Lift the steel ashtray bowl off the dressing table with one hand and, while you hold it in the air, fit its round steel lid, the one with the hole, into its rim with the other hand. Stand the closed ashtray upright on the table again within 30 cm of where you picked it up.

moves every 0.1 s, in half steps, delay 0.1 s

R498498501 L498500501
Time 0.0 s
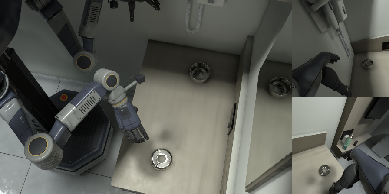C567 R480810358525596508531500405096t515488623i521606624m504606625r487607622l472604602e410759319 L483808478529594483408523469096t515512623i521394624m504394625r487393622l472396602e422819431

R498502501 L498502501
R498512501e501516502 L498512501e500514500
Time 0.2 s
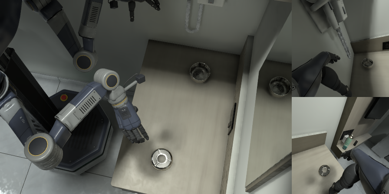C567 R480810358525596508531500405096t515488623i521606624m504606625r487607622l472604602e410759319 L483808478529594483408523469096t515512623i521394624m504394625r487393622l472396602e422819431

R496526502e501530502 L496526502e502528499
R498538501e501540502 L498540501e500540500
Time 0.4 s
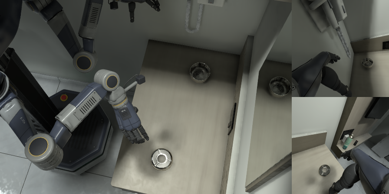C567 R480813358525596508531500405096t515488623i521606624m504606625r487607622l472604602e410760319 L483810478529594483408523469096t515512623i521394624m504394625r487393622l472396602e422820431

R498548501e503546501 L499548503e494548500
R498550501e503548501 L498550501e492550501
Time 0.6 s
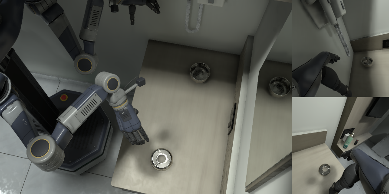C567 R480817358525596508531500405096t515488623i521606624m504606625r487607622l472604602e410764319 L483815478529594483408523469096t515512623i521394624m504394625r487393622l472396602e422824431

R497546503e503546501 L498546501e494546500
R496538502e501540502 L496538502e500540500
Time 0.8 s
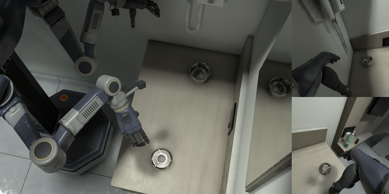C567 R480823358525596508531500405096t515488623i521606624m504606625r487607622l472604602e410770319 L483821478529594483408523468096t515512623i521394624m504394625r487393622l472396602e421830431

R498536501e501540502 L496536502e502538499
R498538501e501540502 L499538503e502540499
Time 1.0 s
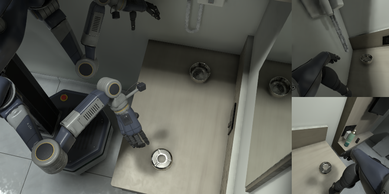C567 R480828358525596508531500405096t515488623i521606624m504606625r487607622l472604602e410774319 L483825478529594483408523468096t515512623i521394624m504394625r487393622l472396602e420834431

R498540501e503542501 L499542503e498542501
R498538501e503542501 L498540501e498540501
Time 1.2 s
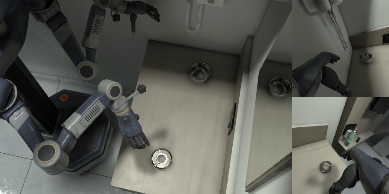C567 R480832358525596508531500405096t515488623i521606624m504606625r487607622l472604602e410778319 L483830478529594483408523468096t515512623i521394624m504394625r487393622l472396602e421839431

R498536501e501540502 L498536501e502538499
R498536501e501540502 L498536501e502538499
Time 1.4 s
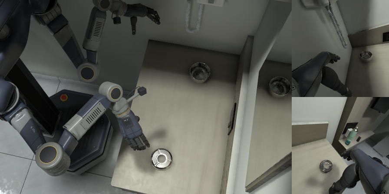C567 R480836358525596508531500405096t515488623i521606624m504606625r487607622l472604602e410783319 L483834478529594483408523468096t515512623i521394624m504394625r487393622l472396602e420843431

R498536501e501540502 L498538501e500540500
R498534501e501540502 L498536501e502538499
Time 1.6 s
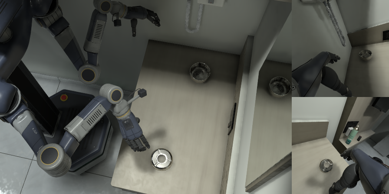C567 R480841358525596508531500405096t515488623i521606624m504606625r487607622l472604602e410787319 L483838478529594483408523468096t515512623i521394624m504394625r487393622l472396602e421847431

R498526501e501534502 L498526501e510530498
R498512501e501520502 L498512501e510516498
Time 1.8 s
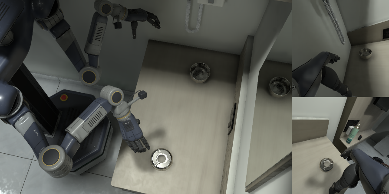C567 R480844358525596508531500405096t515488623i521606624m504606625r487607622l472604602e410792319 L483842478529594483408523469096t515512623i521394624m504394625r487393622l472396602e421852431

Le504504500
hold
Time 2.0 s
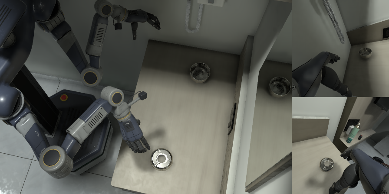C567 R480845358525596508531500405096t515488623i521606624m504606625r487607622l472604602e410794319 L483843478529594483408523469096t515512623i521394624m504394625r487393622l472396602e422854431

hold
hold
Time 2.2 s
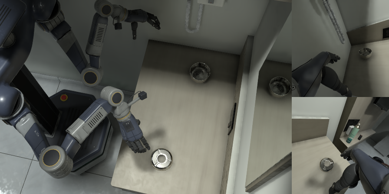C567 R480845358525596508531500405096t515488623i521606624m504606625r487607622l472604602e410794319 L483843478529594483408523469096t515512623i521394624m504394625r487393622l472396602e422854431

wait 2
Li501500500r500513502l500503502
Li502500500m501500500r501546492l502524507
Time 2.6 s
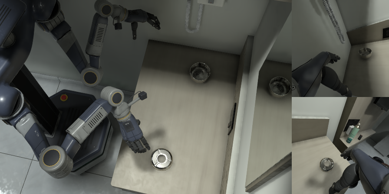C567 R480845358525596508531500405096t515488623i521606624m504606625r487607622l472604602e410794319 L483843478529594483408523469096t515512623i521394624m504394625r487393622l472396602e422854431

Li502500500m502500500r502561468l506556494
Lr502549450l507561465
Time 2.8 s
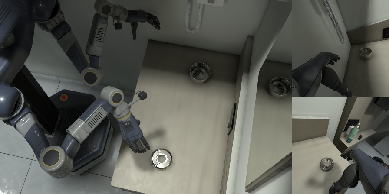C567 R480845358525596508531500405096t515488623i521606624m504606625r487607622l472604602e410794319 L483843478529594483408523469096t515512623i522395624m504394625r488412623l472403606e422854431

Lr502522458l504538454
Lr501505479l501509465
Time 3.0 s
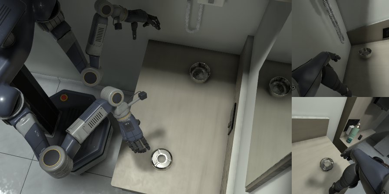C567 R480845358525596508531500405096t515488623i521606624m504606625r487607622l472604602e410794319 L483843478529594483408523469096t515512623i523394624m506394625r489456592l477452596e422854431

Ll500500488
Lr500500495l501499495
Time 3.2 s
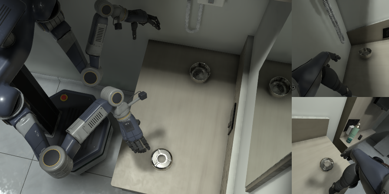C567 R480845358525596508531500405096t515488623i521606624m504606625r487607622l472604602e410794319 L483843478529594483408523468096t515512623i523394624m506394625r490461572l478462565e422854431

Rm500497500 Lr500499495
Ri498500500m500480498r500487501l500497502
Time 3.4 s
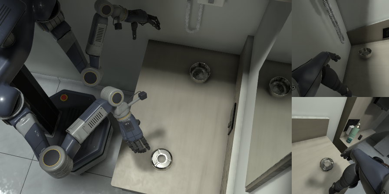C567 R480845358525596508531500405096t515488623i521606624m504606625r487607622l472604602e410794319 L483843478529594483408523469096t515512623i523394624m506394625r490461570l479462562e422854431

Ri496500500m501453483r500460494l502476507
Ri495500500m502444459r502439468l506444494
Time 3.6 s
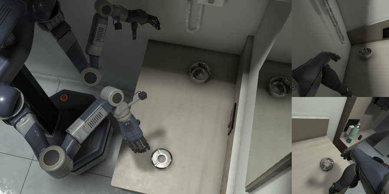C567 R480845358525596508531500405096t515488623i521606624m504600625r487604622l472604603e410794319 L483843478529594483408523469096t515512623i523394624m506394625r490460567l479461560e422854431

Rm502461454r503449451l507439465
Ri498500500m501485467r502476453l504462454
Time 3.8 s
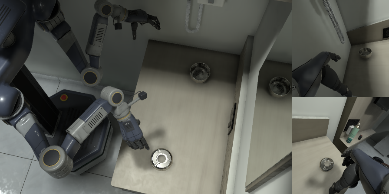C567 R480845358525596508531500405079t515488623i517606624m505559607r487564614l474576609e410794319 L483843478529594483408523469096t515512623i523394624m506394625r490460566l479461560e422854431

Rr501496474l501491465
Rl500500488
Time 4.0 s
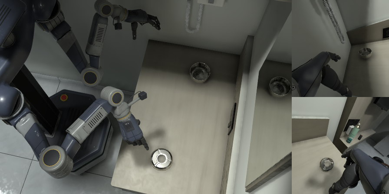C567 R480845358525596508531500405071t515488623i516604624m506544578r490540576l479537575e410794319 L483843478529594483408523469096t515512623i523394624m506394625r490460566l479461560e422854431

Rt500501500i500498500l501501495 Lt500498501i501503501m500502500
R498510496500508496500t500510501i500490501 L508506499495496498500t500490501i501508501m500510500
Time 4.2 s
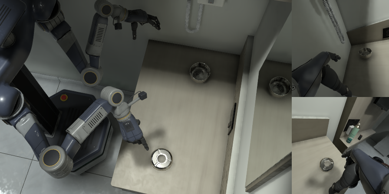C567 R480845358525596508531500405072t515488623i516605624m506544575r490540567l478538562e410794319 L483843478529594483408523469096t515512623i523394624m506394625r490460566l479461560e422854431

R502526488502518488500t500513501i500488501 L525518492490492496500t500489501m500512500
R503538481502526484500t500515501i500485501 L543532484484488494500t500493500i500505500m500505500
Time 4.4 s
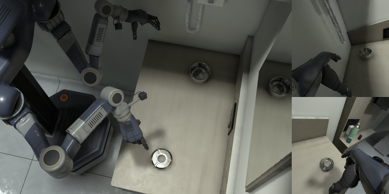C567 R480846357527596508528500404067t515491624i516601625m506544575r490540566l479539561e410794319 L484844478530594482408523467096t515509624i524398625m506397625r490460566l479461560e421854431

R506542478501530482500t500513500i500486500 L558542478477482492500t500496500i500505500m500504500
R506544478501530482500t500513500i500487500 L568548476475478491500t500495501i500503500m500503500l500500499
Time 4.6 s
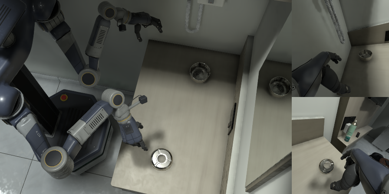C567 R481850355533594506519499402052t515501624i516592625m506544575r490540566l479539560e411797318 L489847476533592478410523462083t515502624i524403625m506404625r490460566l479461560e418856430

R506544478501530482500t500503500i500498500 L570548475474478489500t500498500i500501500m500501500e470504484
R504544479501530482500t500512499i500489499m501500498r500500498l500500498 L567550474474478489500i500501500m500501500e476498484
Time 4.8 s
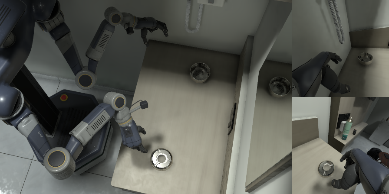C567 R482855352540592502508499400040t515509624i516583625m506544575r490540566l479539560e412800319 L497852473537588472414521453079t515500624i524406625m506406625r490460566l479461560e415857428

R505544481501530482500t500504500i500496500m501500500r500500499l500500499 L569548474474478489500e483494485
R507544480500532480500 L569550474474478489500l500500501
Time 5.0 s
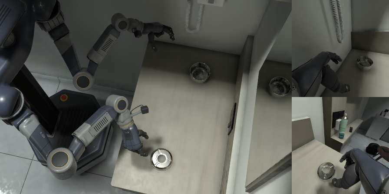C567 R483860350546589498496500400036t515511624i516581625m506544574r490540566l479539560e413804320 L504857470543584466419519444078t515499624i524406625m506406625r490460566l479461559e412857427

R506544478500532480500t500504500i500495500 L569550474474478489500
R504544479501530482500t500499500i500501500r500500501e512520514 L569550474475478491500
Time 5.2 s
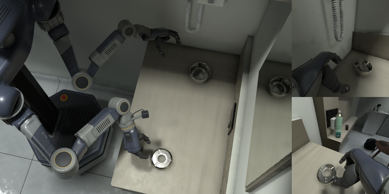C567 R485865347551585492484501401030t515515624i516577625m507544574r490540565l479539559e414808321 L512863467549578462425516436078t515499624i524407625m506406625r490460566l479461559e411856425

R504544479503530481500t500501500e513516516 L567548474475478491500
R507540480501528482500t500499500 L558540478476480490500
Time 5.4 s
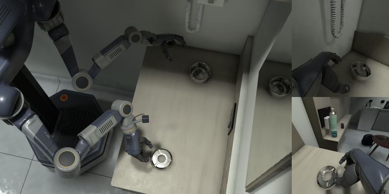C567 R485870344556582487473503404026t515517624i516574625m507544574r490540565l479539559e415811322 L520868464554573459430511429078t515499624i524407625m506406625r490460566l479461560e412855424

R506538482502526484500 L543530484482484492500
R502526490502518490500 L526518489490490496500
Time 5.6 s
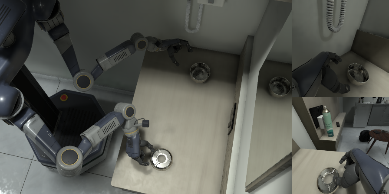C567 R487876341560577480461507408029t515516624i516577625m507544574r490540566l479539559e417815325 L529874461561566456437506422078t515499624i524407625m506406625r490460566l479461560e414852423

R501508497500508496500
R498498501
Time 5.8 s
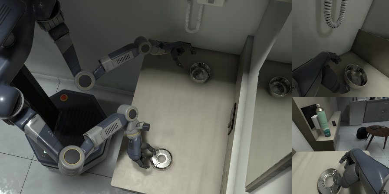C567 R487878340561576477456509411029t515516624i516577625m507544574r490540566l479539559e417816325 L531875460563564456439504421078t515499624i524407625m506406625r490460566l479461560e415851423

hold
hold
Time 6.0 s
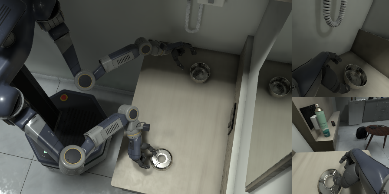C567 R487878340562575476455509411029t515516624i516577625m507544574r490540566l479539559e417817325 L531875460563564456440504420078t515499624i524407625m506406625r490460566l479461560e415851423

hold
L499498503
hold
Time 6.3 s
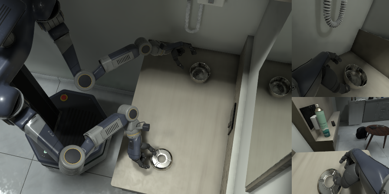C567 R487878340562575476455509411029t515516624i516577625m507544574r490540566l479539559e417817325 L531875460563564456440504420078t515499624i524407625m506406625r490460566l479461560e415851423

L497498503
R498496501
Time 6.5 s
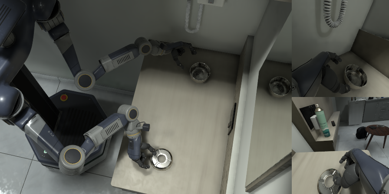C567 R487878340562575476455509411029t515516624i516577625m507544574r490540566l479539559e417817325 L531875460563564456440504420078t515499624i524407625m506406625r490460566l479461560e415851423

hold
hold
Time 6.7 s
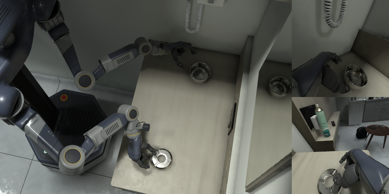C567 R487878340562575476455509411029t515516624i516577625m507544574r490540566l479539559e417817325 L531875460563564456440504420078t515499624i524407625m506406625r490460566l479461560e415851423

R509514496 L510520492497500497500t500506500i500495500m500495500
R520528490 L521540483494500492500t500508500i500493500m500493500
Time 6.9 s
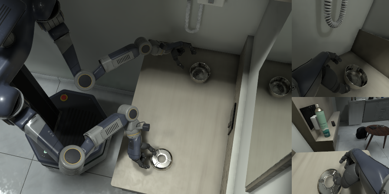C567 R487878340562575476455509411029t515516624i516577625m507544574r490540566l479539559e417816325 L531875460563564456440504420078t515499624i524406625m506406625r490460566l479461560e415851423

R521534489 L528550480494500490500
R520532492 L530550479492500490500
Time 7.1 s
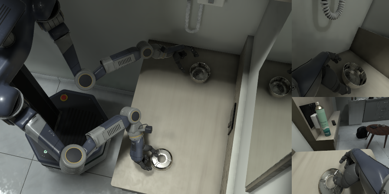C567 R490882338562575476455509411029t515516624i516577625m507544574r490540566l479539559e418818326 L534881457565561454440505420090t515506624i524401625m506401625r490460566l479461560e414853425

R515524494 L526538479494500492500
R508520494 L523522482498500494500
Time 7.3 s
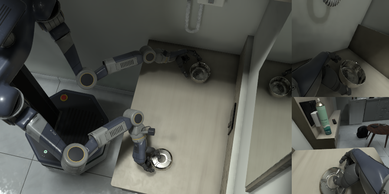C567 R493885337561575476455508411029t515516624i516577625m507544574r490540566l479539559e419820328 L538886455567557452440504420093t515507624i524400625m506400625r490460566l479461560e415855428

R505518496 L521512483
R506518498 L519506483
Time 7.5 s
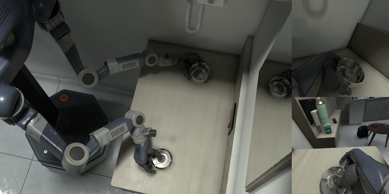C567 R493888337562575476455508411029t515516624i516577625m507544574r490540566l479539559e419821329 L541888453568556452440505420093t515507624i524400625m506400625r490460566l479461560e416856429

R507518497 L514504488
R506516498 L507500495
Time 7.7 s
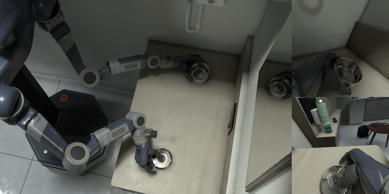C567 R494890336562575476455509411029t515516624i516577625m507544574r490540566l479539559e419822330 L543889451568556452440505420093t515507624i524400625m506400625r490460566l479461560e418854429

R502510499i499500500
L500500500
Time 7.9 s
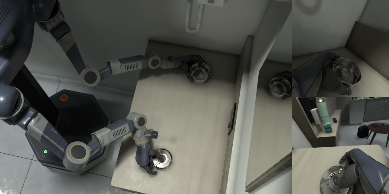C567 R495890336562575475455508411029t515516624i516576625m507544574r490540566l479539559e420823330 L543889451568556452440505420093t515507624i524400625m506400625r490460566l479461560e419853429

Ri498501501
Ri498502501
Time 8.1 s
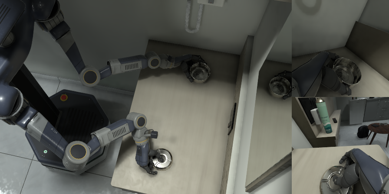C567 R495890336562575475455508411028t515516624i516576625m507544574r490540566l479539559e420823331 L543889450568556452440505420093t515507624i524400625m506400625r490460566l479461560e419853429

hold
hold
Rt500505500i499496500 Lt500494500i500505500m500505500
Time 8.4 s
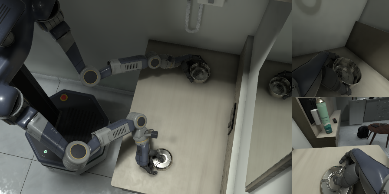C567 R495890336562575475455507411028t515516624i516576625m507544574r490540566l479539559e420823331 L543889451568556452440505420093t515507624i524400625m506400625r490460566l479461560e420853429

hold
Ri500495500 Lt500494500i500504500m500505500
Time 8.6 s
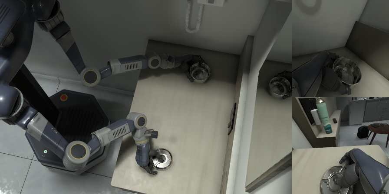C567 R495890336561575475455507411026t515519624i515575625m507544574r490540566l479539559e420823331 L543889450568556452440505420087t515504624i524403626m506402625r490460566l479461560e420853429

Rt500504500i500495500 Lt499500500i500499500m500505500
Rt500504500 Lm500505500
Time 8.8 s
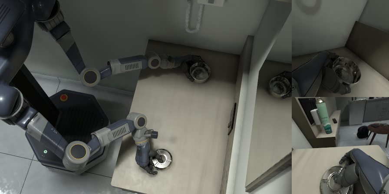C567 R495890335561575475455507411022t515521624i516573625m507544574r490540566l479539559e420823331 L543889450568556452440505420084t515503624i524403625m506406625r490460566l479461560e420853429

Ri499495500 Lm500505500
Rt500504500i499495500 Lt500497500i500501500m501500500
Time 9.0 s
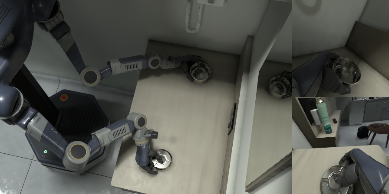C567 R495890335561575475455507411020t515523624i516573626m507544574r490540566l479539559e420823331 L543889450568556452440505420084t515504624i524402625m506408625r490460566l479461560e420853429

Rt500504500i499495500 Lt501491501i500503501m500502500r500500499l500500499
Ri499494499 Lt501487502i500505501m500504500r500500497l501500497
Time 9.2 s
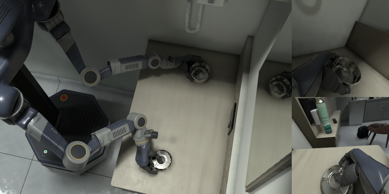C567 R495890335561575475455507411018t515525624i516572626m507544574r490540566l479539559e420823331 L543889450568556452440505420083t515503624i524403625m506408625r490460566l479461560e420853429

Rt499499500i499493499 Lt501487502i499507501m500506500
Rt500503499i500494499 Lt500488501m500507500r500500497l501499497
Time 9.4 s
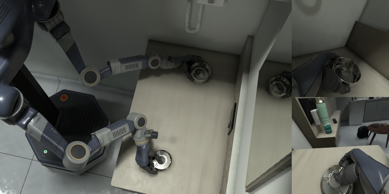C567 R495890335562575475455507411017t515526624i516571626m507544574r490540566l479539559e420823331 L543889450568556452440505420081t515501625i524403626m506408625r490460564l479461558e420853429

Rt500507498i500491498m500500497r500500498l500501498 Lr500500497l501500497
Rt501512497i501487497r500500497l501500497 Li500506501l501500498
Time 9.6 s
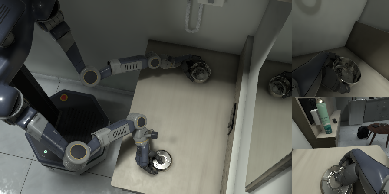C567 R495890335562575475455507411016t515526624i516571626m507544574r490540566l479539559e420823331 L543889450568556452440505420080t515501625i523404626m506408625r490460563l479460556e420853429

Rm500500497l501501497 Lr500500497l500500498
Rm500500497r500500497l501501498
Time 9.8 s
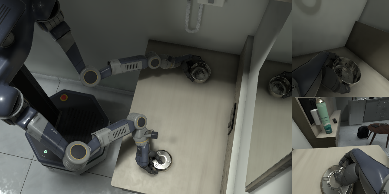C567 R495890335562575475455507411015t515527624i516570625m507544572r490540564l479539557e420823331 L543889450568556452440505420080t515501625i524404626m506408625r490460561l479461555e420853429

Rm500500497r500500497l501500498 Lr500499497l500500498
Rm500500497l500500498
Rm500500497r500500497l500500498 Lr500499498l500499498
hold
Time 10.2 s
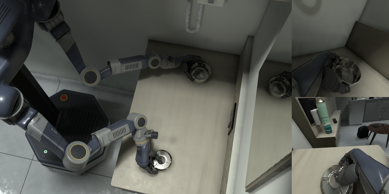C567 R495890335562575475455507411015t515527624i516570625m507544568r490540561l479540554e420823331 L543889450568556452440505420080t515501624i524404626m506408626r490460558l479461553e419853429

R500498506m500500497r500501497l500501498 L498490501
R500480506 L498474501r499499499l500499499
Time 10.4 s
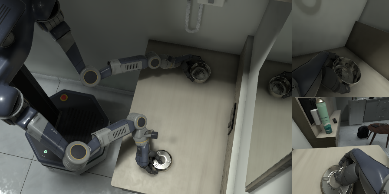C567 R495890335562575475455507411015t515527624i516570625m507544567r490540559l479540553e420823331 L543889450568556452440505420080t515501624i524404626m506408626r490459557l478460552e419853429

R500462504m500500497l500501498 L495460498500502500500
R498450501t501506499i501492499m500501498r499501498 L489456494500504500500
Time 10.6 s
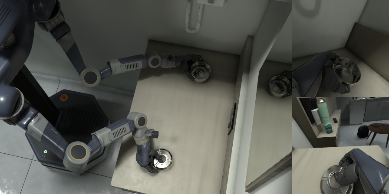C567 R496888336562575476455508411015t515527624i515569625m507544565r490541558l479541552e420822330 L543886450568556452440505420080t514501624i524404626m506408626r490459557l478459551e419852428

R499448507500496500500t501503499i501495499m500501499r499502499 L473460481500512500500r500498499
R501450517500492500500i500495499m500500501r500501501l500500501 L457468464500522500500
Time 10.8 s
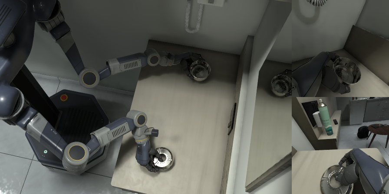C567 R496883336562575476456508411016t515526624i515570626m507545563r490542557l478541551e420819329 L542881449566556451438505422080t514501624i524404626m506408626r490458556l478459551e419851426

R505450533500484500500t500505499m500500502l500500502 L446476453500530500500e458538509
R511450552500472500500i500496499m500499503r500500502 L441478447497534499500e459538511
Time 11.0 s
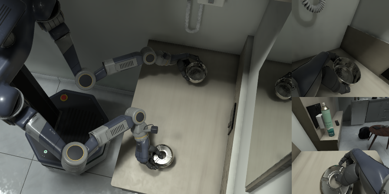C567 R496877339562575479459508409016t515525624i515569625m507544564r490542557l478541552e420816328 L536878444561556445431505428080t514501624i524404626m506408626r490457556l478459551e415854426

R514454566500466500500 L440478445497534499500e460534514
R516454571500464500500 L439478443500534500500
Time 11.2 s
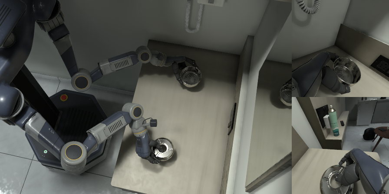C567 R497872345564575487470508405016t515526624i515570625m507544566r490542558l478541553e420813328 L530876438554556437422504437080t514501624i524404626m506408626r490457556l478459551e410858427

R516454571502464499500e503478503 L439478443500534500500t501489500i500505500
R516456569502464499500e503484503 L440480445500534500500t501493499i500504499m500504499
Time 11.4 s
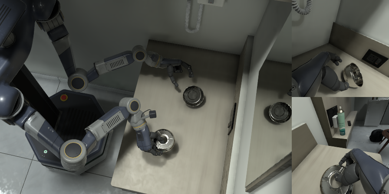C567 R499867353566575496484508402016t515526624i515570625m507544567r490542559l478541553e420809328 L523873431545556431415505448065t515491625i523409627m506414625r490457556l478459551e405861428

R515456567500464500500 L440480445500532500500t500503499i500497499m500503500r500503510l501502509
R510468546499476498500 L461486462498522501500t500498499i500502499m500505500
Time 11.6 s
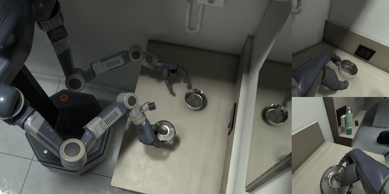C567 R501862361566575505497509400016t515526624i515570625m507544567r490542559l478541553e420807328 L516871425537556426409505458059t516487625i523411626m506416625r490457556l478459551e402864430

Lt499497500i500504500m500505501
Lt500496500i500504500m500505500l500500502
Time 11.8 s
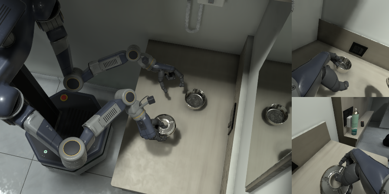C567 R502860365565575509504508400016t515526624i515570625m507544567r490542559l478541553e421805329 L513870421532556423407504464059t515489624i523411625m506418625r490460565l479461559e400865431

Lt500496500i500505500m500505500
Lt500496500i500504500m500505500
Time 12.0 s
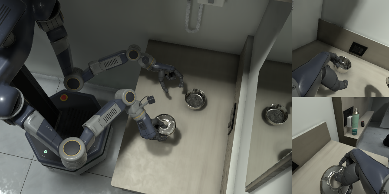C567 R502860365565575509504509400016t515526624i515570625m507544567r490542559l478541553e421805329 L513870421531556423407504465053t515486624i523414626m506422625r490460566l479461560e400865431

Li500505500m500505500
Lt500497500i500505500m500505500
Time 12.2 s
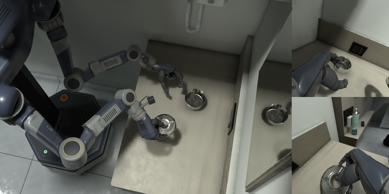C567 R502860365565575509504509400016t515526624i515570625m507544567r490542559l478541553e421805329 L513870421531556423407504465047t515483624i523417625m506425625r490460566l479461560e400865431

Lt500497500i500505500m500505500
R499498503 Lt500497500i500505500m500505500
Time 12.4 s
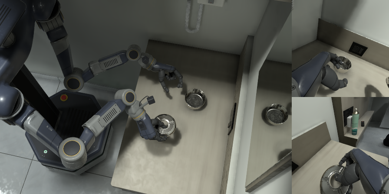C567 R502860365566575509504509400016t515526624i515570625m507544567r490542559l478541553e421805329 L513870421531556423407504465043t515482624i523420625m506428625r490460566l479461560e400865431

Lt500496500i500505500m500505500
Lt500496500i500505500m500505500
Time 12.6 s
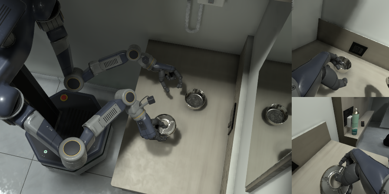C567 R502860365565575509504509400016t515526624i515570625m507544567r490542559l478541553e421805329 L513870421531556423407504465038t515480624i523423625m506431625r490460566l479461560e400865431

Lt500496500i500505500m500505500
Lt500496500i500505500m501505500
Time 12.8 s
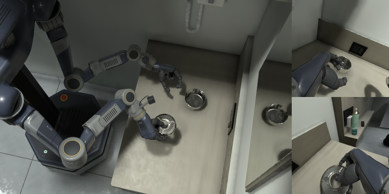C567 R502860365566575509504509400016t515526624i515570625m507544567r490542559l478541553e421805329 L513870421531556423407504465032t515477624i523426625m506434625r490460566l479461560e400865431

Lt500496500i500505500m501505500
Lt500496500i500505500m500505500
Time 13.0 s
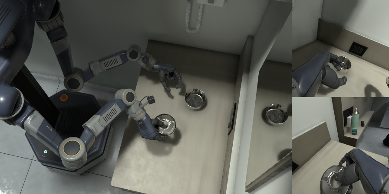C567 R502860365566575509504509400016t515526624i515570625m507544567r490542559l478541553e421805329 L513870421531556423407504465026t515475624i523430625m507438625r490460566l479461560e400865431

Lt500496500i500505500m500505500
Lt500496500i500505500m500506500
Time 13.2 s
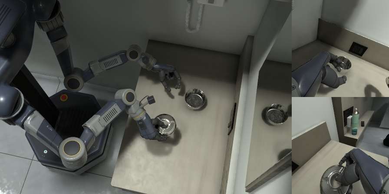C567 R502860365566575509504509400016t515526624i515570625m507544567r490542559l478541553e421805329 L513870421531556423407504465022t515473624i523432626m506440626r490460566l479461560e400865431

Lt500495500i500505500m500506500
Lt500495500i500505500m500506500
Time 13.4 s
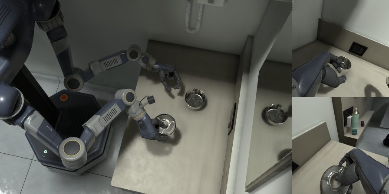C567 R502860365566575509504509400016t515526624i515570625m507544567r490542559l478541553e421805329 L513870421531556423407504465016t515471624i523436626m507444626r490460566l479461560e400865431

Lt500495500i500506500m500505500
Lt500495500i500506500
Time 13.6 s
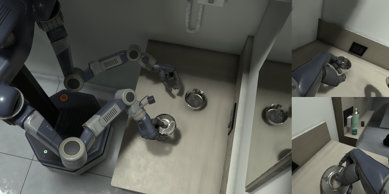C567 R502860365566575509504509400016t515526624i515570625m507544567r490542559l478541553e421805329 L513870421531556423407504465009t515467624i523439626m506448626r490460566l479461560e400865431

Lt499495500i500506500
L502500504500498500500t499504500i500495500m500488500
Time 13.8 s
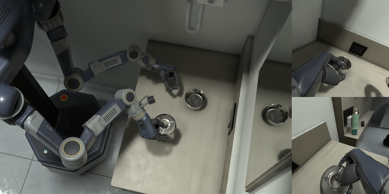C567 R502860365566575509504509400016t515526624i515570625m507544567r490542559l478541553e421805329 L513870421531556423407504465003t516464624i524442626m507450626r490460566l479461560e400865431

L517504510503492501500t500514500i500486500m500481500
L534510519508484503500t500523500i500477500m500472500
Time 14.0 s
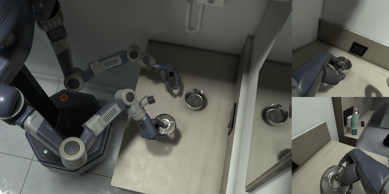C567 R502860365566575509504509400016t515526624i515570625m507544567r490542559l478541553e421805329 L514871422532556424407504463008t515466625i524441626m507444626r490460566l479461560e400865431

L547514526510476504500t500526500i500475500m500474500
L551516529510474504500t500524500i500477500m500478500
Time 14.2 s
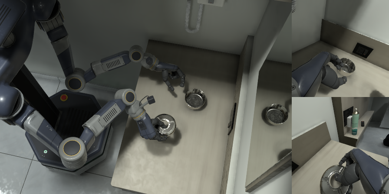C567 R502860365566575509504509400016t515526624i515570625m507544567r490542559l478541553e421805329 L518872424537559428410504457039t515480625i524426626m507426626r490460566l479461560e402864429

L545514525508476503500m500485499
L534508519507482501500i500493499
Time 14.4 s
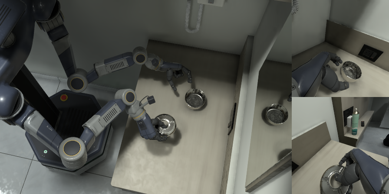C567 R502860365566575509504509400016t515526624i515570625m507544567r490542559l478541553e421805329 L524874427542562434414504449069t515495625i524411626m507412626r490460566l479461560e406861427

L515504511504490500500
L502500506
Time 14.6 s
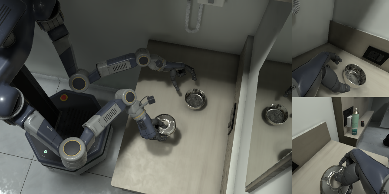C567 R502860365565575509504509400016t515526624i515570625m507544567r490542559l478541553e421805329 L528875429546564438417505444077t515500625i524407626m507407625r490460566l479461560e408858426

hold
hold
hold
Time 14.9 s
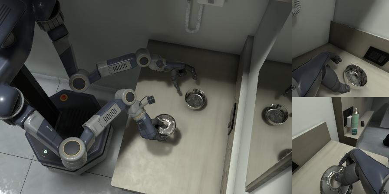C567 R502860365566575509504509400016t515526624i515570625m507544567r490542559l478541553e421805329 L528875429546564439418505443078t515500625i524407625m507407625r490460566l479461560e408858426

L506518489497500497500t500502499i500498500m500498500
L514538477491500495500t500507499i500492500m500492500
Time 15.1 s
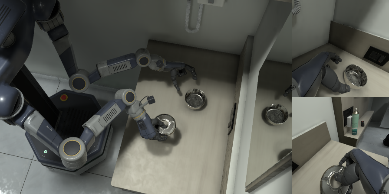C567 R502860365566575509504509400016t515526624i515570625m507544567r490542559l478541553e421805329 L528875429546564438418505443078t515500625i524407625m507407625r490460566l479461560e408858426

L518550471489500494500t500507500
L522550469490500491500
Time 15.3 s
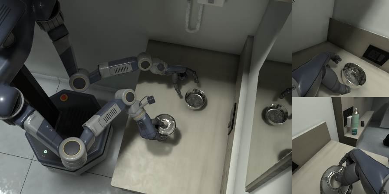C567 R502860365566575509504509400016t515526624i515570625m507544567r490542559l478541553e421805329 L530881426547560436418504443088t515504624i524401625m507402625r490460566l479461560e408859427

L519538473493500494500
L514522477
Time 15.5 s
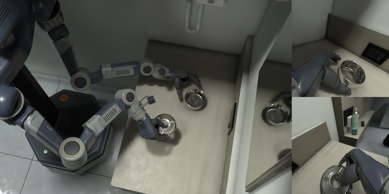C567 R502860365565575509504509400016t515526624i515570625m507544567r490542559l478541553e421805329 L533886422549557434418505443094t515508624i524399625m507399625r490460566l479461560e409861429

L514510477497500499500
L512506478
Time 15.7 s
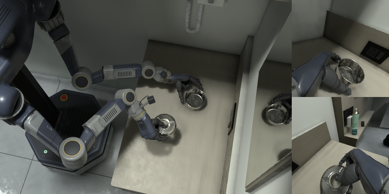C567 R502860365566575509504509400016t515526624i515570625m507544567r490542559l478541553e421805329 L535888420549556433418504443093t515507624i524399625m507399625r490460566l479461560e410861430

L509504485
L504500494
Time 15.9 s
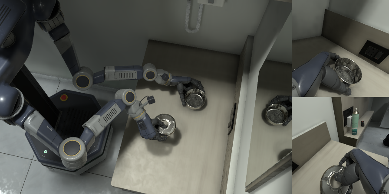C567 R502860365566575509504509400016t515526624i515570625m507544567r490542559l478541553e421805329 L536889417549556433418504444093t515507624i524399625m507399625r490460566l479461560e411859429

hold
hold
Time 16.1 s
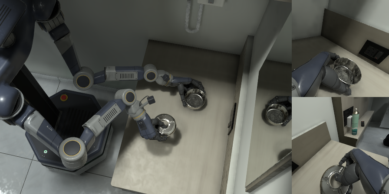C567 R502860365566575509504509400016t515526624i515570625m507544567r490542559l478541553e421805329 L537889417549556433418504443093t515507624i524399625m507399625r490460566l479461560e412859429

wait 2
Lt500497500i500505500m500505500
Lt500496500i500506500m500506500
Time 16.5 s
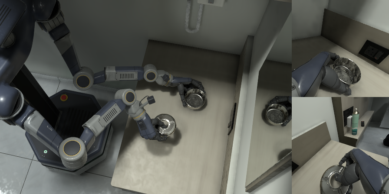C567 R502860365566575509504509400016t515526624i515570625m507544567r490542559l478541553e421805329 L537889416549556433418504443093t515507625i524399625m507399625r490460566l479461560e412859429

Lt500496500i500506500
Lt500501500i500501500m500506500
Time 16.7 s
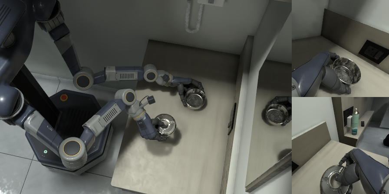C567 R502860365566575509504509400016t515526624i515570625m507544567r490542559l478541553e421805329 L537889416549556433418504443086t515505624i524403625m507404625r490460566l479461560e412859429

Lm500506500
L498498501m500505500
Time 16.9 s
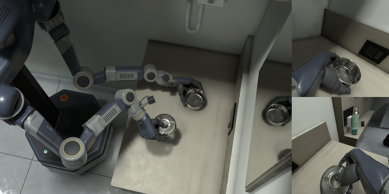C567 R502860365566575509504509400016t515526624i515570625m507544567r490542559l478541553e421805329 L537889417549556433418504443085t515506624i524404625m507407625r490460566l479461560e412859429

Lm500505500
Lt500497501i500503501m500501501
Lt500491502i500505501m500503500r500500499l500500498
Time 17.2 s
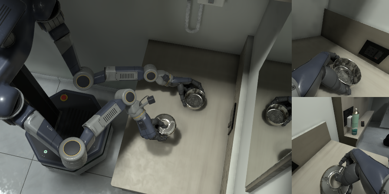C567 R502860365566575509504509400016t515526624i515570625m507544567r490542559l478541553e421805329 L537889416549556433418504443085t515507624i524404625m507410625r490460566l479461560e412859429

Lt500486502i500507501m500504500r500500497l501500497
Lm500505500
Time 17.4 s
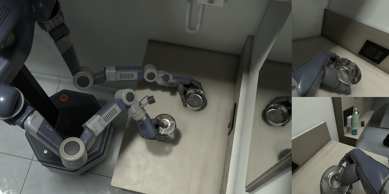C567 R502860365566575509504509400016t515526624i515570625m507544567r490542559l478541553e421805329 L537889416549556433418504443083t515505625i524405626m507410625r490460565l479461559e412859429

Lt500489501m500505499r500500497l501499497
Lm500506499r500500497
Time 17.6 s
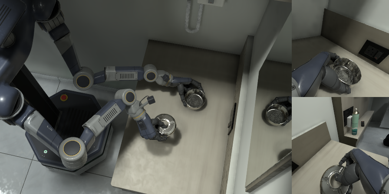C567 R502860365566575509504509400016t515526624i515570625m507544567r490542559l478541553e421805329 L537889416549556433418504443081t515504625i524405626m507410625r490460563l479461557e412859429

Ll500500498
Lr500500497l500500498
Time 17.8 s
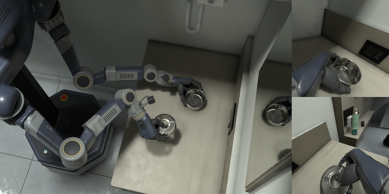C567 R502860365566575509504509400016t515526624i515570625m507544567r490542559l478541553e421805329 L537889416549556433418504443081t514504625i524406626m507410625r490460561l479460555e412859429

hold
Lt501489502r500499497l500499498
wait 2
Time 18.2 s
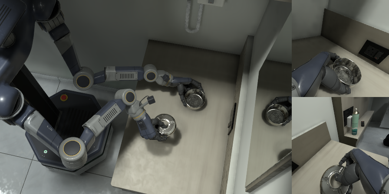C567 R502860365566575509504509400016t515526624i515570625m507544567r490542559l478541553e421805329 L537889416549556433418504443081t515504625i524406626m507410625r490459558l479459553e412859429

Lr500499498l500499498
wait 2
R498496505500498500500 L498480501r499498499
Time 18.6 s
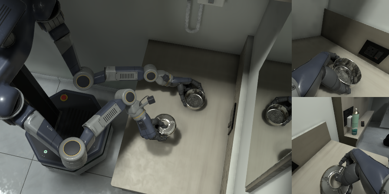C567 R502860365566575509504509400016t515526624i515570625m507544567r490542559l478541553e421805329 L537889416549556433418504443081t515504625i524406626m507410625r490458556l478458551e412859429

R499494509500496500500 L496464502
R501490513500494500500 L489458500e499482481
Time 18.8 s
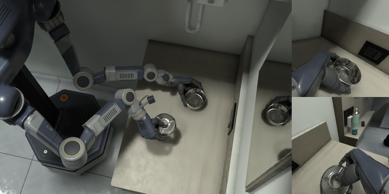C567 R502859366565575510506509401016t515526624i515570625m507544567r490542559l478541553e421805329 L537885416549556433418504443081t515505625i524406626m507410625r490457556l478458551e412857427

R502488514500492500500 L480460500500504500500e491490484
R501486519500490500500 L461460499500514500500e480510500
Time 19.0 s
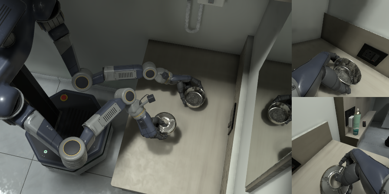C567 R503859367565575512508509401016t515526624i515570625m507544567r490542559l478541553e421805329 L535882416549556433417504444081t515505625i524406626m507410625r490457556l478458551e411857426

R502486521500490500500 L441464499500522500500
R503486523500490500500 L427464496500528500500
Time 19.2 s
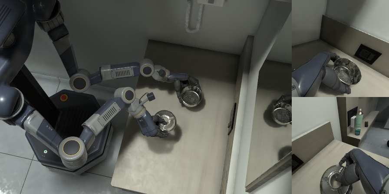C567 R503857369565575514511509401016t515526624i515570625m507544567r490542559l478541553e421804329 L530878416544556430414504449081t515505625i524406626m507410625r490457556l478458551e409857426

R503486523500490500500 L422464494500530500500
R503486518500490500500 L422466494499530498500
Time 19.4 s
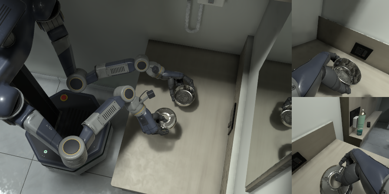C567 R504856371564575516515509402016t515526624i515570625m507544567r490542559l478541553e421803330 L522874415537556426409504458081t515504625i524406626m507410625r490457556l478458551e405861428

R502488516500492500500 L424468495499528498500
R501490513500494500500 L436474496500524500500
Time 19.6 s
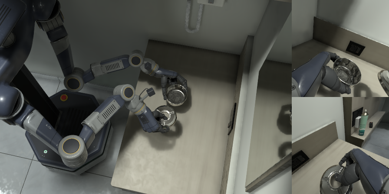C567 R504855373563575519518509402016t515526624i515570625m507544567r490542559l478541553e421802330 L513871414529556422405505468081t515505625i524406626m507410625r490457556l478458551e401865430

R502492510500494500500 L451480497498518501500
L473490498498510501500
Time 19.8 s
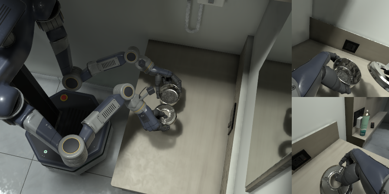C567 R504854375563575520521509403016t515526624i515570625m507544567r490542559l478541553e422802330 L507868414523556420403505475081t515505625i524406626m507410625r490457556l478458551e398867433

R498498501 L489496500500504500500
hold
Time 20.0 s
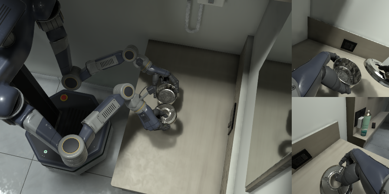C567 R505854375562575521522509403016t515526624i515570625m507544567r490542559l478541553e421802330 L505867413521556420403505478081t515505625i524406626m507410625r490457556l478458551e397868434

hold
hold
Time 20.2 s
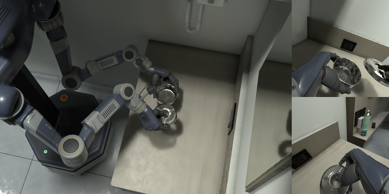C567 R505854375562575521522509403016t515526624i515570625m507544567r490542559l478541553e421802330 L505867414521556420403505478081t515505625i524406626m507410625r490457556l478458551e397869434

hold
R499498524 L500502500493502499500e501498497
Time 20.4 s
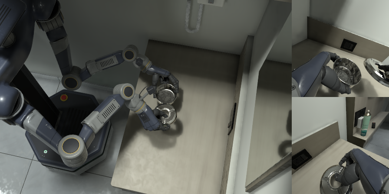C567 R505854375562575521522509403016t515526624i515570625m507544567r490542559l478541553e421802330 L505867414521556420403505478081t515505625i524406626m507410625r490457556l478458551e397869434

R500500548499500498500 L500508500486500497500
R503502564 L498510501485500495500
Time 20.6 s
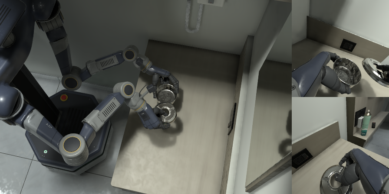C567 R505854378563575521522509403016t515526624i515570625m507544567r490542559l478541553e422802332 L505868413521553418402505478081t515505625i524406626m507410625r490457556l478458551e397868434

R503500570 L498510501485500495500
R502500573497500499500 L498510501483500496500
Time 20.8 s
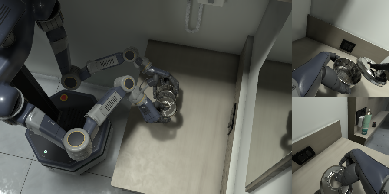C567 R505854385563575520522508403016t515526624i515570625m507544567r490542559l478541553e425802336 L505869413522548415403505478081t515505625i524406626m507410625r490457556l478458551e396869435

R503500570 L498510501483500496500
R502504562 L498508501485500495500
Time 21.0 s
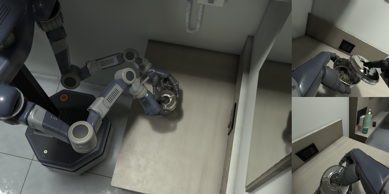C567 R506854393563575520522507403016t515526624i515570625m507544567r490542559l478541553e428803343 L505870413522542412403505478081t515505625i524406626m507410625r490457556l478458551e394871437

R501508549 L497508499486500497500
R499514529 L497506499
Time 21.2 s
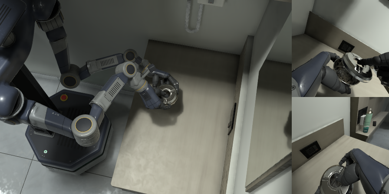C567 R506855400563575519522507403016t515526624i515570625m507544567r490542559l478541553e431803349 L505871413523537410403505478081t515505625i524406626m507410625r490457556l478458551e393872438

R498516512 L498500501497500499500
R498518501 Lt502489502i499506501m500505500
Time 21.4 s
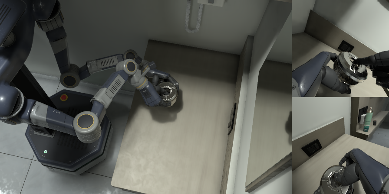C567 R506857402563575519521507403016t515526624i515570625m507544567r490542559l478541553e432804353 L505871413523535409403505477081t515505625i524406626m507410625r490457556l478458551e393872439

R497518499 L497498499
R498510501 L500498494
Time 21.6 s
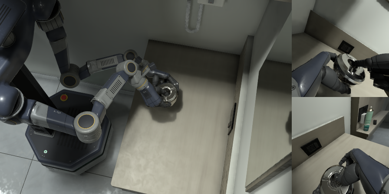C567 R506859402563575520522507403016t515526624i515570625m507544567r490542559l478541553e432806353 L505871413523534409403505477082t515505625i524406626m507410625r490457556l478458551e393872439

R498502501 L501498491
L499498492493500499500
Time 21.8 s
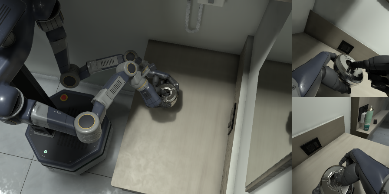C567 R507860402563575519522507403016t515526624i515570625m507544567r490542559l478541553e432806353 L505871412523534409403505477082t516505625i523406626m507410625r490457556l478458551e393872438

L498496494485500495500
L497496499482500494500
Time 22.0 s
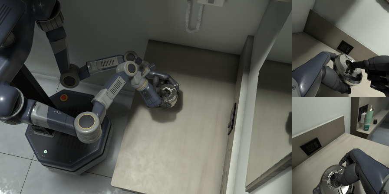C567 R506860402563575519521507403015t515527624i515571625m507544567r490542559l478541553e432806353 L505871411523531408403505477082t515505625i523406626m506410625r490457556l478458551e393872438

Rt500505499i501493499 L498496501483500496500
Rt499506499i501491499m500501499 L498494501483500496500
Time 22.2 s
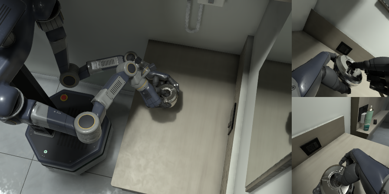C567 R506860402563575519522507403015t515527624i515571625m507544567r490542559l478541553e432806353 L505871411524525406403506477082t515505625i523406626m506410625r490457556l478458551e392873440

Rt500507498i501490498m500501498r500500499l501500499 L497492503485500495500
Rt500508498i501489498r500500498 L497492503488500496500
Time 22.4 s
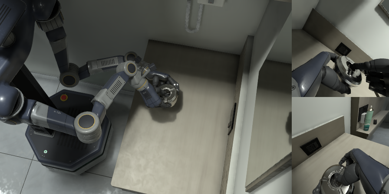C567 R506860402563575519522507403015t514527624i515570626m507544566r490542559l478541553e432806353 L505870412524519405403505476082t514505625i523406626m506410625r490457556l478458551e392873440

Rt501510498i501488498m500500498r500501498l500500498 L497492503488500498500
Rm500500498r500501498 L496492506490500498500
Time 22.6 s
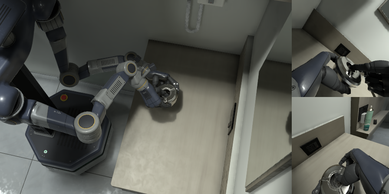C567 R506860402563575519522507403015t514527624i515570625m507545565r490542558l479541552e432806353 L505869412524514404403505476082t514505625i523406626m506410625r490457556l478458551e391873441

L496492506492500497500
Ri502488497 L496492506
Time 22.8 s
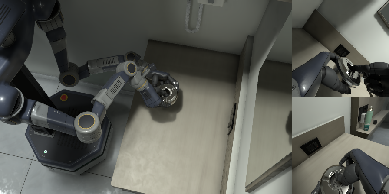C567 R506860402563575519522507403015t514528624i515570626m507545563r490543557l478541551e432806353 L505868413525511404403506476082t515505625i523406626m506410625r490457556l478458551e391874441

L496492506497500499500
hold
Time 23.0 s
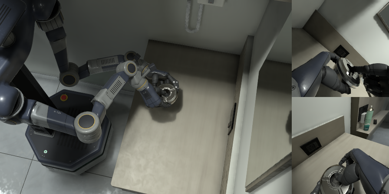C567 R506860402563575520522507403015t514527624i515570626m507545563r490543556l478541551e432806353 L505868414525510404403506476082t515505625i523406626m506410625r490457556l478458551e391874441

Rt500506498i501492498
Rt500503499i500495499m500500501r500500501l501500501
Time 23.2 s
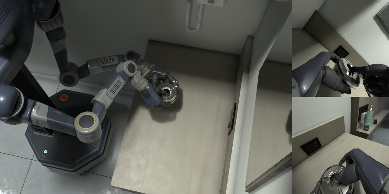C567 R506860402563575520522507403015t515527624i515570625m507545563r490543556l478541551e432806353 L505868414525509404403506476081t515505625i523407626m507410625r490457556l478458551e391874441

Rm500500502r500499502
Rm500500503l501500502
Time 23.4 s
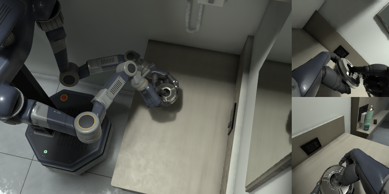C567 R506860402563575520522507403016t515527624i515570625m507545563r490543557l478541551e432806353 L505868414525509404403506476081t515505625i523407626m507410625r490457556l478458551e391874441

Ri501495499r500499502 Lt501489502
hold
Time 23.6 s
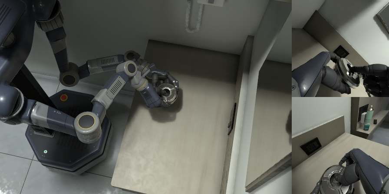C567 R506860402563575520522507403016t515527624i515570625m507545565r490542558l479541553e432806353 L505868414525509404403506476081t515505625i523407626m507410625r490457556l478458551e391874441

hold
hold
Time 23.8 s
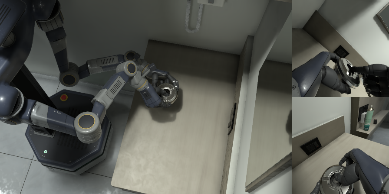C567 R506860402563575520522507403016t515527624i515570625m507545566r490542559l479541553e432806353 L505867414525509404403506476081t514505625i523407626m507410625r490457556l478458551e391874441

hold
hold
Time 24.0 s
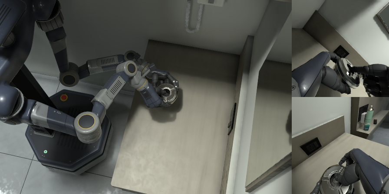C567 R506860402563575520522507403016t515527624i515570625m507545566r490542559l479541553e432806353 L505867414525509404403506476081t514505625i523407626m507410625r490457556l478458551e391874441

Rt500503500i500496500
R498498501t500501500i500499500
R498496501t500499500i500501500
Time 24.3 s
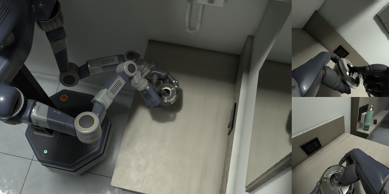C567 R506860402563575520522507403016t515526624i515570625m507545566r490542559l479541553e432806353 L505867414525509404403506476081t514505625i523407626m507410625r490457556l478458551e391874441

Rt500498500i500502500
Rt500496500i500503500
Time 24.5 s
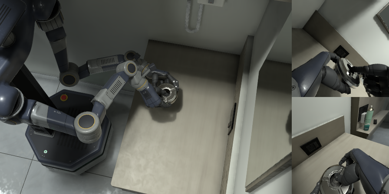C567 R506860402563575520522507403018t514526624i515572626m507545566r490542559l479541553e432806353 L505867414525509404403506476081t514505625i523407626m507410625r490457556l478458551e391874441

R497496499t500496500i500504500
R490482498t500495500i500502500m500500502r500500501l500499501
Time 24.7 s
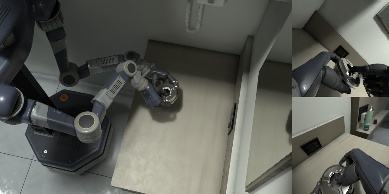C567 R506860402563575520522507403019t514524624i515573626m507545566r490542559l479541553e432806353 L505867414525509404403506476081t514505625i523407626m507410625r490457556l478458551e391874441

R482466492m500499505r500498503l500500502 L498502501
R474462480t501497500m500499505r500499505l500500503 L498516501508500503500
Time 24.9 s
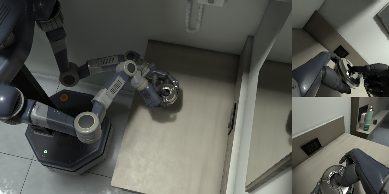C567 R506858402563575520522507403023t514522624i515575626m507545566r490542559l479541553e432805352 L505867414525509404403506476081t514505625i523407626m507410625r490457556l478458551e391874441

R469466467m500499505r500499505l500500503 L498532501518500506500
R466470454e479488448 L497540499522502506500e504500498
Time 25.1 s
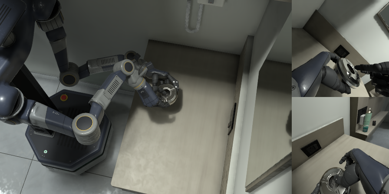C567 R503854400563575520522507403025t514520624i515575626m507544570r490540562l478541555e431803350 L505869414524512404403505476081t515504625i523407626m507410625r490457556l478458551e391874442

R465474441m499500502r500500502l500500502 L497544499524502505500
R464476435l500500501 L497546499525500507500
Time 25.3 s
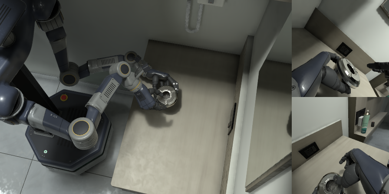C567 R500851395563575520522507403025t515519624i515575626m507543573r490540565l478541557e429801344 L505874414524520405403505477081t515504625i523407626m507410625r490457556l478458551e391874442

R464476439m500500501 L497544499525500507500
R468478448m500500501l500499501 L497532499521500504500
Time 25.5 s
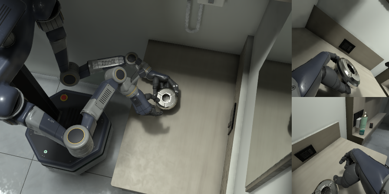C567 R496848388563575520522507403025t515519624i515575626m506543573r490540566l478541558e425799337 L505880414523529407403504478081t515504625i523407626m507410625r490457556l478458551e391874442

R475484461 L498522501519500503500i501504500m499506500
R487492479 L497514499519500503500
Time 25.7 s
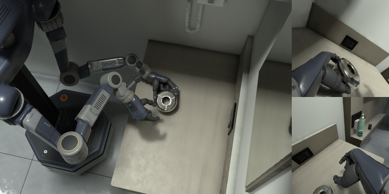C567 R492846382563575520522507403025t515519624i515575626m506543574r490540566l478540558e421797331 L505884414522537410403505478081t515504625i523407626m507410625r490457556l478458551e391875443

R495496493 L500510500519500505500
Rl501499501 L500510500519498505500
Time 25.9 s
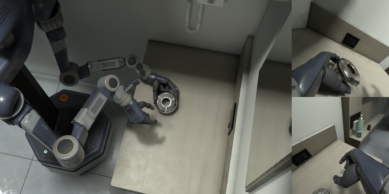C567 R491845379563575520522507403025t515519624i515575626m506543574r490540566l478540559e419796328 L505886414522544413403505478081t515504625i524406626m506410625r490457556l478458551e391874442

L498510501519498505500
L497504499514500503500
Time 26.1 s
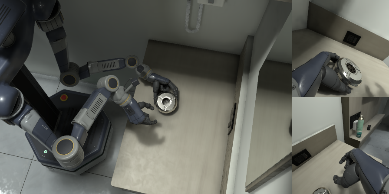C567 R491845379563575520522507403025t515519624i515575626m506543574r490540566l478539559e419796328 L505888414521551416403504478080t515504625i524406626m506411626r490457556l478458551e392874441

Lt499491501i499506501
L498500501
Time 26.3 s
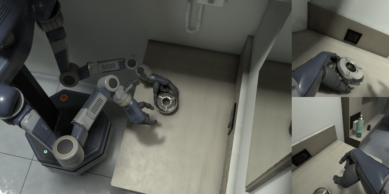C567 R491845379563575520522507403025t515519624i515575626m506543574r490540566l479539560e419796328 L505889414520555419402504478080t516503625i524406626m506411626r490457556l478458551e392873441

hold
hold
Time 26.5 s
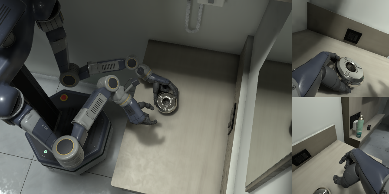C567 R491845379563575520522507403025t515519624i515575626m506543574r490540566l479539560e419796328 L505889414520556420402504478079t515503625i524407626m506411626r490457556l478458551e392873441

hold
L497500499
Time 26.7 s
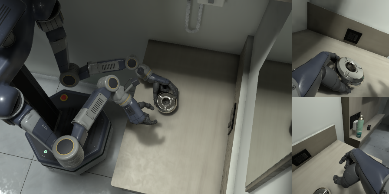C567 R491845379563575520522507403025t515519624i515575626m506543574r490540566l479539560e419796328 L505889414520556420402504478079t515503625i524407626m506411626r490457556l478458551e392873441

hold
hold
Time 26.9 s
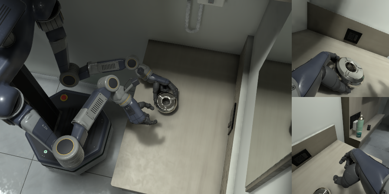C567 R491845379563575520522507403025t515519624i515575626m506543574r490540566l479539560e419796328 L505889414520556420402504478079t515503625i524407626m506411626r490457556l478458551e392873441

hold
Lt499495501i500503500m500502500
L499498503t499500500i500500501m500500501
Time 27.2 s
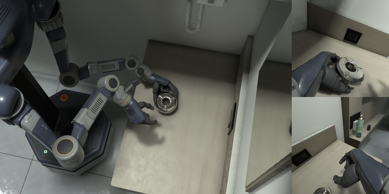C567 R491845379563575520522507403025t515519624i515575626m506543574r490540566l479539560e419796328 L505889414520556420402504478079t515503625i524407626m506411626r490457556l478458551e392873441

Lt500501500i500498500m500498500
L497498503t500502500i500497500m500497500
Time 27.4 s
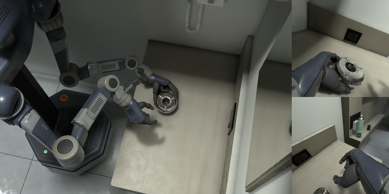C567 R491845379563575520522507403025t515519624i515575626m506543574r490540566l479539560e419796328 L505889414520556420402504478081t515504625i524406626m506410626r490457556l478458551e392873441

Lt500503500i500496500m500496500
L496498506t500505499i500493500m500488500r500501502l500501501
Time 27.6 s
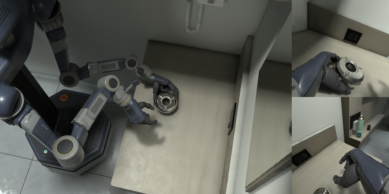C567 R491845379563575520522507403025t515519624i515575626m506543574r490540566l479539560e419796328 L505889414520556420402504478085t515506625i524404626m506409626r490457556l478458551e392874441

L494496522t501505499i500492499m500486500r501504503l501503503
L492492538t501504499m500489499r500501505l501502505
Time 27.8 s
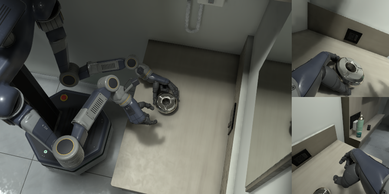C567 R491845379563575520522507403025t515519624i515575626m506543574r490540566l479539560e419796328 L504889416521556420402505478096t515509624i524398625m506399626r490459557l478460552e392874442

L490478543503500501500i500497499r500501504e506502504
L488460544505500502500t500502499r500499505l500500502e511496495
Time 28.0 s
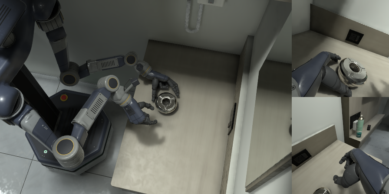C567 R491845379563575520522507403025t515519624i515575626m506543574r490540566l479539560e419796328 L503888419520556420402505478096t515511623i524396625m506395626r490459560l479461555e392874443

L489440546507500501500l500500502e521492489
L490428543512500502500r500499503e531486485
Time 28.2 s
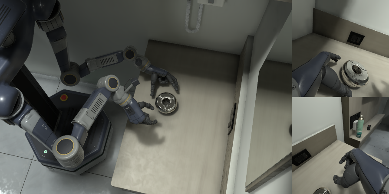C567 R491845379563575520522507403025t515519624i515575626m506543574r490540566l479539560e419796328 L502883424520558421402504478096t515511623i524394624m506394625r490459562l478461556e392874442

L489432537512500502500r500500502e534484484
L491444532507500501500l500500502
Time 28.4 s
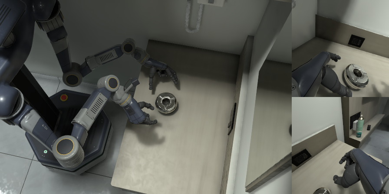C567 R491845379563575520522507403025t515519624i515575626m506543574r490540566l479539560e419796328 L501873430520563425403505478096t515512623i524394624m506394625r490459564l478461557e397872440

L494468518r500501501
L498488505503500501500r500501501
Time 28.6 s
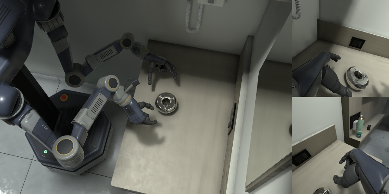C567 R491845379563575520522507403025t515519624i515575626m506543574r490540566l479539560e419796328 L501870432520564425403505478096t515512623i524394624m506394625r490459565l478461558e398872439

Ll501500501
hold
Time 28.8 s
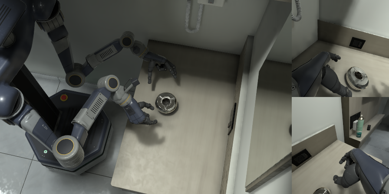C567 R491845379563575520522507403025t515519624i515575626m506543574r490540566l479539560e419796328 L501869432519565426403504478096t515512623i524394624m506394625r490460566l478461559e399871439

hold
L498500501
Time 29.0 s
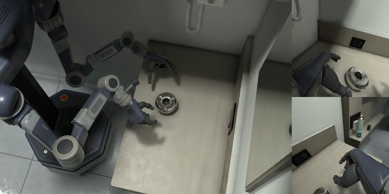C567 R491845379563575520522507403025t515519624i515575626m506543574r490540566l479539560e419796328 L501869432519565426403504478096t515512623i524394624m506394625r490460566l479461559e399871439

hold
hold
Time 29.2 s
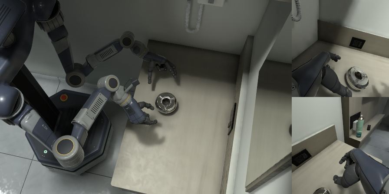C567 R491845379563575520522507403025t515519624i515575626m506543574r490540566l479539560e419796328 L501869432519565426403504478096t515512623i524394624m506394625r490460566l479461559e399871439

hold
hold
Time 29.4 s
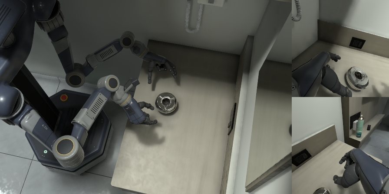C567 R491845379563575520522507403025t515519624i515575626m506543574r490540566l479539560e419796328 L501869432519564426403504478096t515512623i524394624m506394625r490460566l479461559e399871439

hold
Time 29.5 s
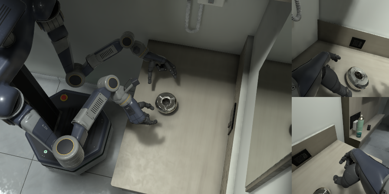C567 R491845379563575520522507403025t515519624i515575626m506543574r490540566l479539560e419796328 L501869432519564426402504478096t515512623i524394624m506394625r490460566l479461559e399871439

hold
hold
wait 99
done
